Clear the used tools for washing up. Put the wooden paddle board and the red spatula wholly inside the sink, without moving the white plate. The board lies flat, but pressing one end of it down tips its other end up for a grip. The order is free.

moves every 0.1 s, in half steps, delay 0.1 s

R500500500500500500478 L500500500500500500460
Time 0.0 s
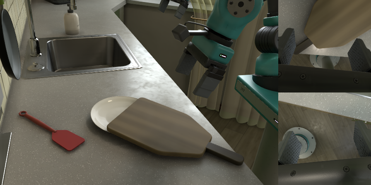C530 R536573552458587474438494578094 L533575391462592496474494596094

R500504488500496502500 L493504505500500500460
R499508471499488506500 L480512513498502500460
R496514451498480512500 L463522526498504500460
R497520433495472515500 L447530538496506501460
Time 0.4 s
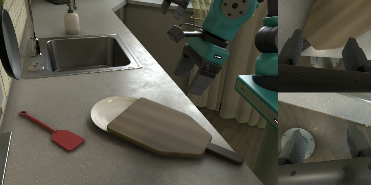C530 R536575547457586471434493575072 L530577393462592496475494597066

R501522423495470517500 L438538544496506501460
R503522423497470520500 L437542548496506501460
R507522422496470522500 L437546550495506503460
R508520424496470522500 L437548550495506503465
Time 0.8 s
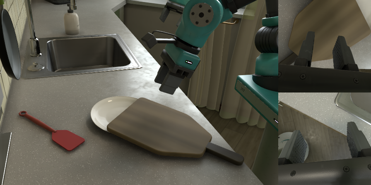C530 R537580529453577457419483556072 L515587405461592494480498598026

R509520422498472524500 L437548550498506502500
R509518422500472524500 L439550549498504502500
R509518418500474524500 L442552545497504504500
R509518418500474526500 L445554548497506504500
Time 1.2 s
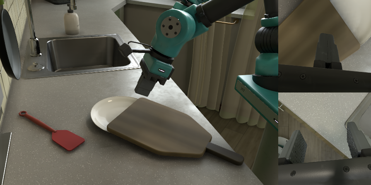C530 R538584512451568446414468539072 L502598415459591494484500599000

R509518418502476527500 L455552537
R510520416501476529500 L470552523500502502500
R508520416501478529500 L480546509
R508520416503478529500 L488540502
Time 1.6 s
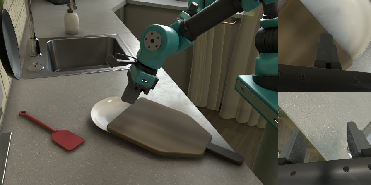C530 R540588495447558438417449523072 L495609421458591494486500599000

R510520416505480531500 L492532499
R511522419505482531500 L498522500
R511522421507484532500 L500514500
R509522422507484532500 L500514500
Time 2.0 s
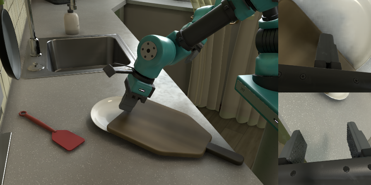C530 R542593477443549433429430509072 L494614421458591494486500599000

R507522422507486532500 L500510500
R505524422507488534500
R503524421509490534500
R501524423509492534500
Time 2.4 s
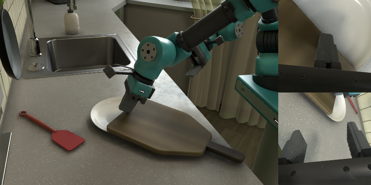C530 R543598460439538430448414499072 L494615421458590494486500599000

R503526421509494534500
R503528423509496534500
R505532424510496536500
R508532428510498536500
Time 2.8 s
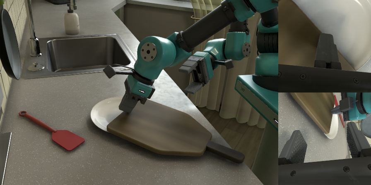C530 R544604443433526430473404490072 L494615421458590494486500599000

R510530437509500530500
R512524451506500523500
R509514471504500515500
R502506488
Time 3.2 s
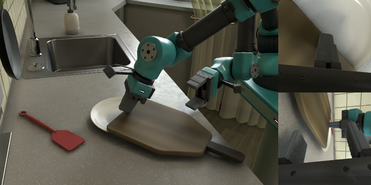C530 R546609432429517431491402485072 L494615421458590494486500599000

hold
hold
R500502500
R491508492 L500512498
R483514483500498500500 L500514498
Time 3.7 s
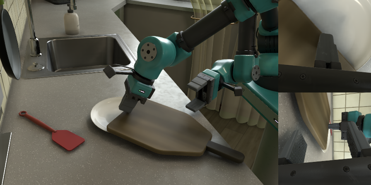C530 R546610432429517431491402485072 L494615421458590494486500599000

R476518476
R474516473
R474510473 L502514498
R474504473
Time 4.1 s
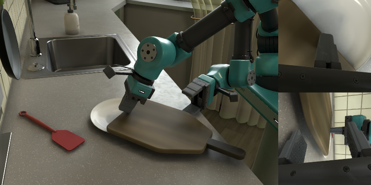C530 R540613426430517431491402485072 L494615421458590494486500599000

R474502475
R474500475
R478500476
R479500478 L502510498
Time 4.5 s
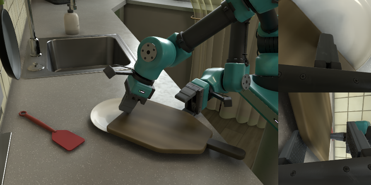C530 R535613421430517431491402485072 L494615421457590494486500599000

R488500488 L505496497
R497498495500500500460 L509478495500500498540
R500498500500500500460 L516450488500500500540
R502496502500500500460 L523426482500498502540
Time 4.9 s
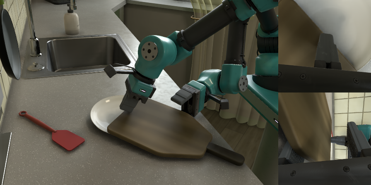C530 R533613419430517431491402485065 L495612420458591494486500599003

R502496502500500500460 L532418469499496506540
R502496502500500500460 L535422457501494508540
R502496502500500500460 L541424450501494508535
R502496502500500500467 L543424450501494508500
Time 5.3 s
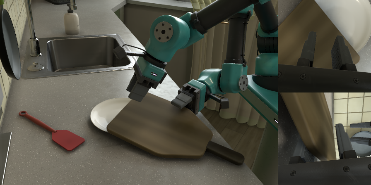C530 R533613419430517431491402485029 L502594412454589493482499598039

R502494502 L545430451501492508500
L544436457499492508500
R502498502 L536450467499496506500
R500496502 L526468478499498504500
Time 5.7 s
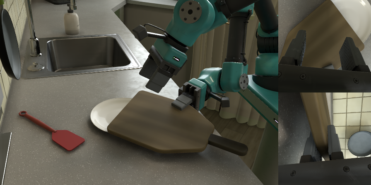C530 R533612419430516431492401485014 L511579403449585490478498597060

R500486502 L512484488500498502500
R502474502 L505494497
R502458500
R502448500
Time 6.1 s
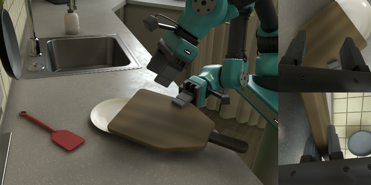C530 R533608420430518431490402484014 L514576400448585490477498597060

R502452502497500504500
R502466502
R500482500
hold
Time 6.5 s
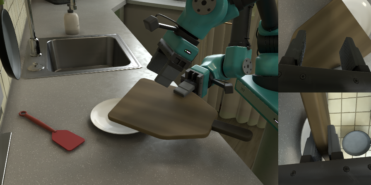C530 R534600420430518431491402484014 L514576400448585490477498597060

hold
hold
R489494516499506504500
R474488534503512505500
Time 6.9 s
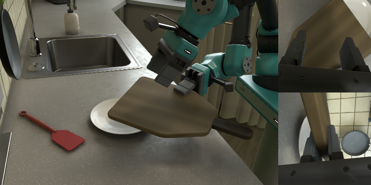C530 R533599421429517432491402484014 L514576400448585490477498597060

R460482556509518506500
R449480575513524504500
R447478587516528503500
R450478593516528501500
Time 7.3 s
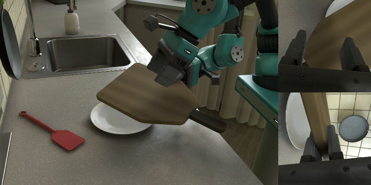C530 R524596434419522445490403476014 L514576400448585490477498597060

R453476598516526499500
R457478600519526497500
R461482601519526495500
R463486601517526493500
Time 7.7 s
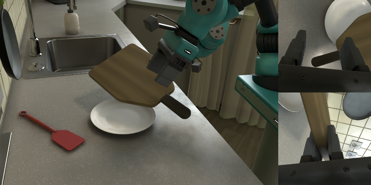C530 R513592458410533469479409463014 L514576400448585490477498597060

R461486603516526488500
R461488601514524486500
R461492603511522484500
R459494599509520483500
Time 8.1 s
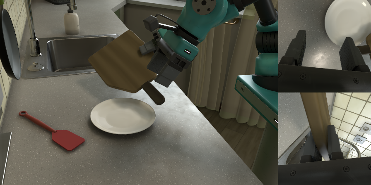C530 R505590481412546491461418459014 L514576400448585490477498597060

R455492600507520485500
R453494598505518485500
R452492593503516484500
R450492591500514486500
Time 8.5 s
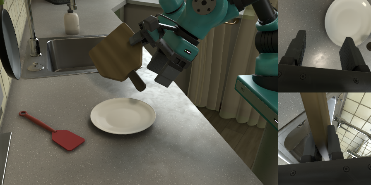C530 R495589502419559505444426462014 L514576400448585490477498597060

R448492591498512488500
R445494590498510489500
R441494588497510491500
R439494585495508491500
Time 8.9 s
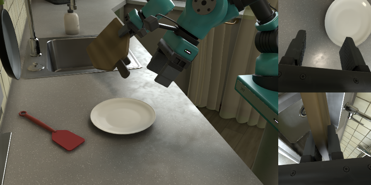C530 R483589521426567510434432468014 L514576400448585490477498597060

R437494585493506493500
R436496583492504497500
R434498582494502499500
R434498580494502501500
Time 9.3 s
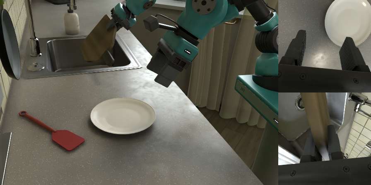C530 R471588537430571509429434474014 L514576400448585490477498597060

R434500582493502503500
R438500581495502505500 L496500497500500500524
R439502585497502506500 L481500493497502506500
R441498586497502508500 L460502485496504513500
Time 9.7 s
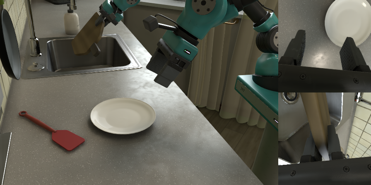C530 R455589557430571506430432478014 L512576400447584489477498597071

R445498590496502510500 L437506479494510521500
R449502587498502510500 L418510478493516527500
R455532562501502508500 L417516488493522529500
R458564536 L417522496497526528500
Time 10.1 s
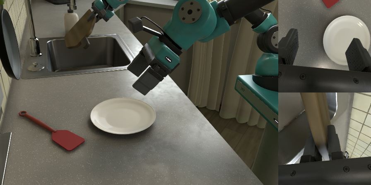C530 R444592575426567506433428480014 L496578396431572492488500599084

R462588508 L420528505500530524500
R464592494500500502500 L421526509503532521500
R473578490 L434524507501526516500
R481560491 L448520506502522511500
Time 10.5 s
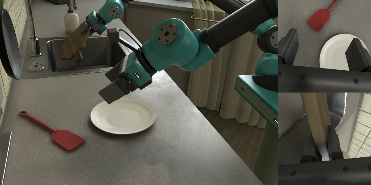C530 R436611575426567506433428480014 L481585398421561508509499600084

R485548493 L457520505503520507500
R483554493500500502500 L453526504501522506500
R483566495 L439538504501528506500
R485576493 L431556501499534504500
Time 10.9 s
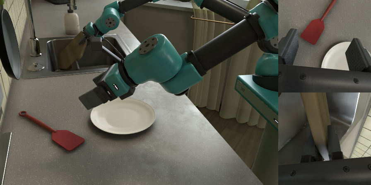C530 R433623574426567506434428480014 L470590399421557522526499596084

R489568494 L444578495496534499500
R492548497 L463580494497530495500
R496536499 L479570492497522493500
R500528502500500498540 L493548493497514493500
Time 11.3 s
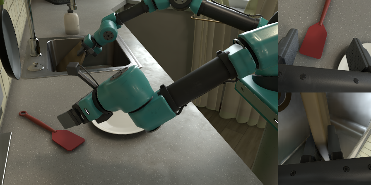C530 R431636573426567506434428480014 L461607398430560537547500588084

R500512502500500500540 L499522496
R500502500500500502540
R502500500500500500540
R500500500500500500533
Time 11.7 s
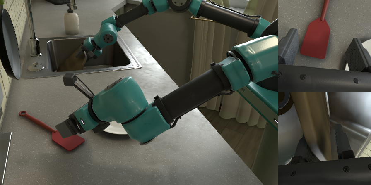C530 R431638574426567506433428480044 L461610397431562539549500587084

hold
hold
hold
R500500500
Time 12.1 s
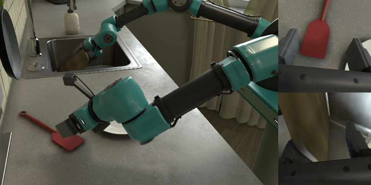C530 R431638574426567506433428481068 L461610397431562539549500587084

R498504502
R494510501502500498500
R494514501503500496500
R498516502501500494500
R501524504501500494500
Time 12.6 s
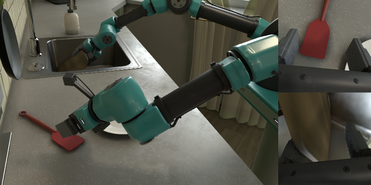C530 R430640574427568506433429480068 L461610397431562539549500587084

R506534503503500492500
R510540500504500488500
R510538502504500488500
R508536501504500488500
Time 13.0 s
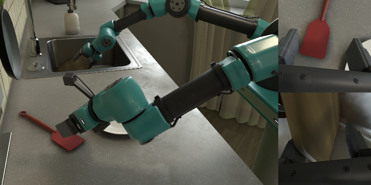C530 R431647574431572508428434479068 L461610397431562539549500587084

R508538501504500488500
R508538501504500487500
R510532502504500487500
R512526500504498490500
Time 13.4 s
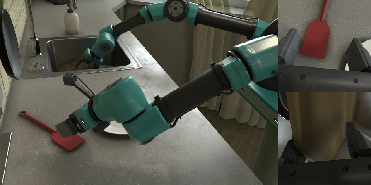C530 R433656575439579510422442477068 L461610397431562539549500587084

R514520498503498492500
R516512499501500492500
R518508499501500492500
R518506501
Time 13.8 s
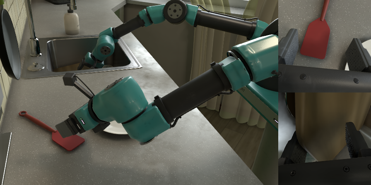C530 R437660575444582511418447476068 L461610397431562539549500587084

R518502499503500496500
R518500499
R514500498500500498500
R508502499
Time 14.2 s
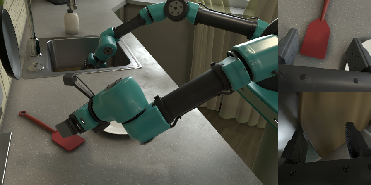C530 R441660575446583512417450475067 L461610397431562539549500587084

hold
hold
R504486501
R506468503
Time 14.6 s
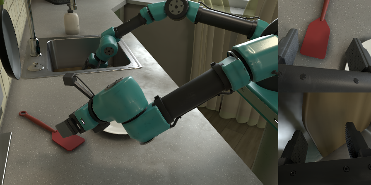C530 R441660574446583512417450475067 L461610397431562539549500587084

R508448503
R512436502 L498502500
R513418504 L492512499
R515412505 L487526496
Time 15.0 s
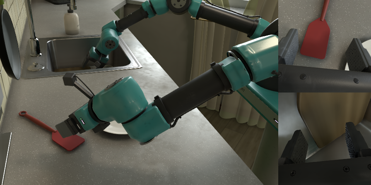C530 R443648575446583512417450475067 L461610397431562539549500587084

R517406505 L481536493
R517408505 L481538495
R515410505 L486532498
R515408505 L494524497
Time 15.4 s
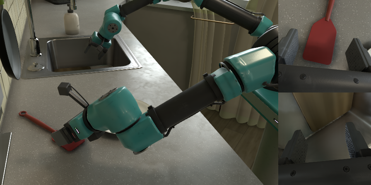C530 R447628576446583512417450475067 L457618396431562539549500587084

R515412505 L498520498
R515422505 L498516500
R510438504
R506456503
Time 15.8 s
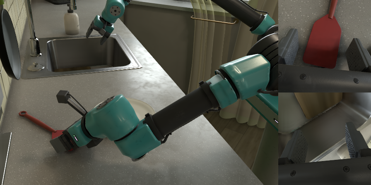C530 R450610577446583512417450475067 L456622396431562539549500587084

R504480501
hold
R500502500
L500500500500500500460
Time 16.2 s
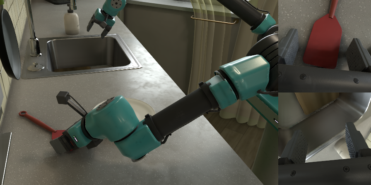C530 R451606577446583512417450475067 L456622396431562539549500587084

L500500500500500500460
L500500500500500500460
L500500500500500500460
L500500500500500500460
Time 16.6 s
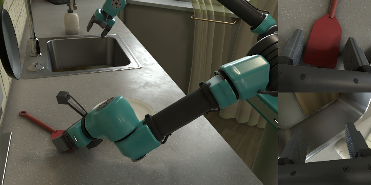C530 R451606577446583512417450475067 L456622396431562539549500587065

L500500500500500500490
L500500500500500500490
L500500500500500500490
L500500500500500500490
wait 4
R505494497499506508470 L506484501
R511486494497514516500 L512464504500502500500
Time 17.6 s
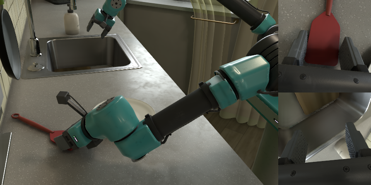C530 R451606577446583512417449476067 L456622396431562539549500587056

R516480488494516523500 L516442511500504500500
R519478485491516527500 L520436526500508500500
R524476478488512526500 L523444557498518500500
R527476470483508528500 L525464583498528498500
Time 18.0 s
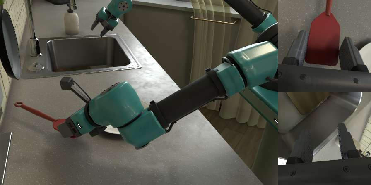C530 R454602575435574515424436486040 L460611399433562541552500586056

R532478467478504525500 L525478595500534498500
R535478459474500522500 L528480598500536500500
R536480453473496518500 L532486599500536500500
R537482449469492515500 L535486595500536500500
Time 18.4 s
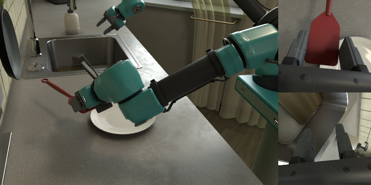C530 R461597568422562507437422500037 L465605419445563555570500571056

R539482446468490511500 L535486595500536500500
R537484445468488507500 L534486591500534500500
R527490458475490504500 L525492567500526498500
R519498473484494501500 L516496541500518498500
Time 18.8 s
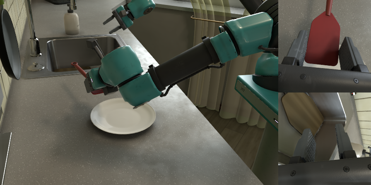C530 R469592555417554486444418516037 L474601441462563568588501548056

R516500478488496500500 L511498530500512500500
R513498482488494498500 L511498530500512500500
R511496482490494498500 L512498528502512500500
R511496480488492498500 L511498530502512500500
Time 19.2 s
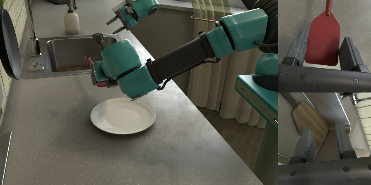C530 R473592551417552478444420522037 L476601448470563571592500539056

R521494469483490493500 L520496552500520500500
R532494453475486490500 L530498578500530500500
R538494443470484485500 L534500589502534500500
R537496445470482483500 L535502593502536500500
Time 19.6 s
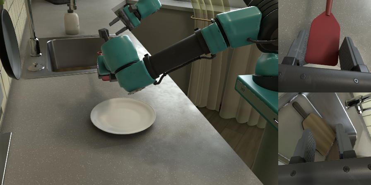C530 R477591544421551466440425527037 L480600459480563575597500525056

R537498447475482480500 L536502591500536500500
R535500449478484476500 L538502589500536500500
R534500453480484472500 L541504586502536498500
R533502457483484471500 L539506581502534498500
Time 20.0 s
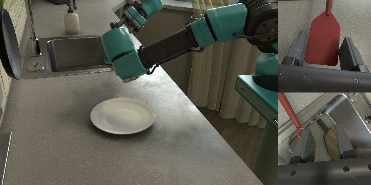C530 R485590532435553446426441532037 L488601478501563578600501498056

R533504461487486467500 L534504564502528500500
R534506465491488466500 L526502549502522500500
R535506471496492465500 L514500525500512498500
R534508477498494463500 L506500511
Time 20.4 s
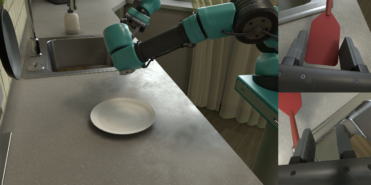C530 R493591523457562434410466527037 L496602494519562577597500476056

R534508481502496464500 L500500500
R532508489506498463500
R530506493509498467500
R523504498510500475500
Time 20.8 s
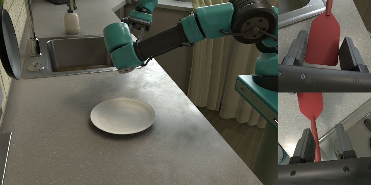C530 R501592520477572435403492525037 L497602494520562576597500475056

R514502500507502485500
hold
R500502500500500498500
hold
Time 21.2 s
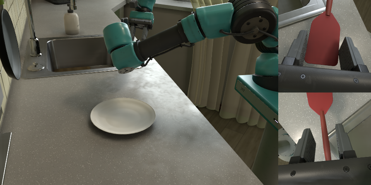C530 R503593520484577438403500525037 L497602494520562576597500475056

R500500498500500500496
R501510492
R501524482502500500500
R500534478
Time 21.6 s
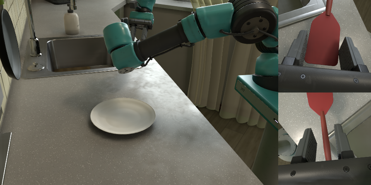C530 R503595519484577438403500525033 L496602494520562576597500475056

R500538478502500498500
R498536486
R498528489
R499518496
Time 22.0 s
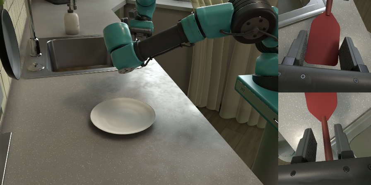C530 R503601515485578439403500525033 L497602494520562576597500475056

hold
hold
R500498500500500500466
hold
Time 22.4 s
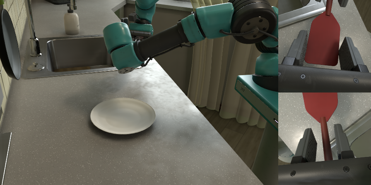C530 R503604514485578439403500525033 L496602494520562576597500475056

R500500500
hold
hold
hold
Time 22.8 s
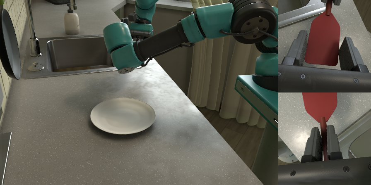C530 R503604514485578439403500525011 L497602494520562576597500475056

hold
hold
L500500500500500500532
hold
hold
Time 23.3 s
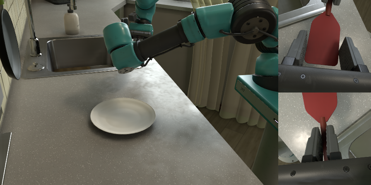C530 R503604514485578439403500525010 L497602494520562576597500475065

hold
hold
hold
L500494498
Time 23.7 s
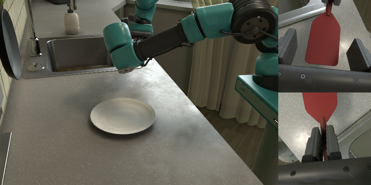C530 R503604514485578439403500525010 L497602494520562576597500475088

L503482494
L504466487
L509450473500498500500
R495500503 L515444456500496500500
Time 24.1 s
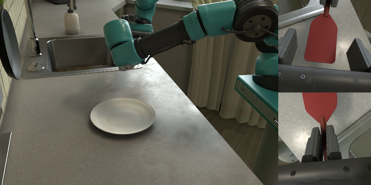C530 R503604514485578439403500525010 L497596492520562576597500475088

R480498513 L522452439500494498500
R462498524 L528460428501492496500
R443498539498500498500 L533466424501492496500
R430498553496500497500 L537466425501492496500
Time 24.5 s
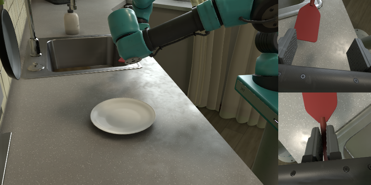C530 R497603518485578439403501525010 L502586478517561577598498480088

R422498564496500497500 L536470431501492494500
R422498566 L534474441501492496500
R422500566 L526482456500494498500
R424502565498498500500 L517488472
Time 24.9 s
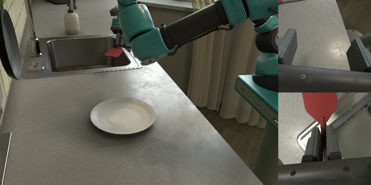C530 R481603532487577438403503525010 L510580464513560579599496487088

R424508567498498502500 L508496489500500498500
R424512568499500504500
R426516569501500504500
R435532564
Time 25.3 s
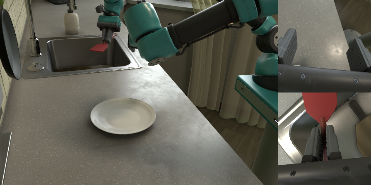C530 R464605546486576437403502524010 L511579462513560579599495487088

R450558555502500502500
R469580538501500504500
R485594520
R495600507
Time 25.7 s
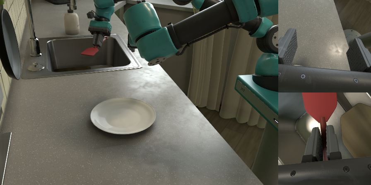C530 R455618557485577438403500523010 L511579462513560579599495487088

R500602500
R500602500
R500604500
R500600500
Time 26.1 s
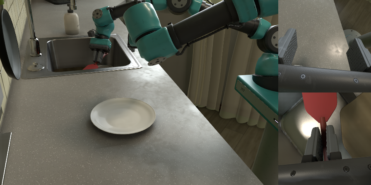C530 R455641557485577437403500523010 L511579462513560579599495487088

R500590500
R500574500
R500554500
R500534500
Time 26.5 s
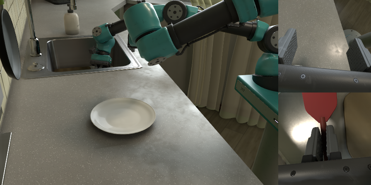C530 R455659557485577437403500523010 L511579462513560579599495487088

R500524500
R500518500
hold
R500502500500500500519
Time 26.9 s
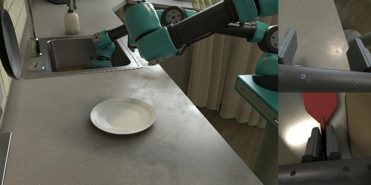C530 R455664557485577438403500523010 L511579462513560579599495487088

hold
hold
hold
hold
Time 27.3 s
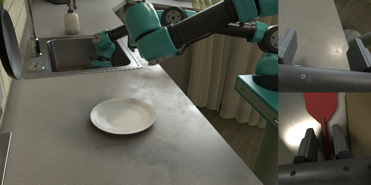C530 R455664557485577438403500523029 L511579462513560579599495487088

hold
R500482500
R500460500
R500430500
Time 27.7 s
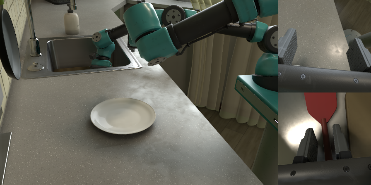C530 R455660557485577438403500523029 L511579462513560579599495487088

R500412500
R500398500
R500396500
R500394500
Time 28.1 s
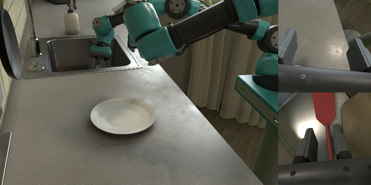C530 R454639557485577438403500523029 L511579462513560579599495487088

R500394498
R502396500
R508398499
R531406499
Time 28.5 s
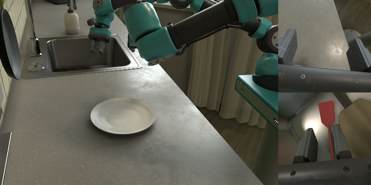C530 R455619557485577438403500523029 L511579462513560579599495487088

R555420497
R578442497 L500500500
R584464496
R571478498
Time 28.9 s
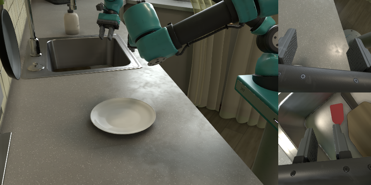C530 R470603556485577438403500523029 L511579462513560579599495487088

R549488498
R527494498
hold
hold
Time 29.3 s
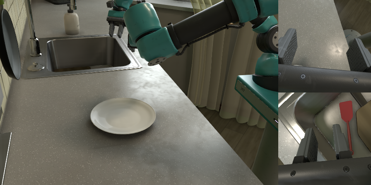C530 R477601556485577438403500523029 L511579462513560579599495487088

hold
hold
hold
hold
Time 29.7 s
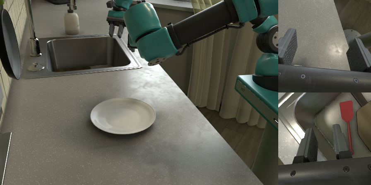C530 R477601556485577438403500523029 L511579462513560579599495487088

hold
hold
hold
hold
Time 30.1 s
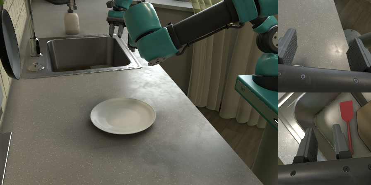C530 R477601556485577438403500523029 L511579462513560579599495487088

done
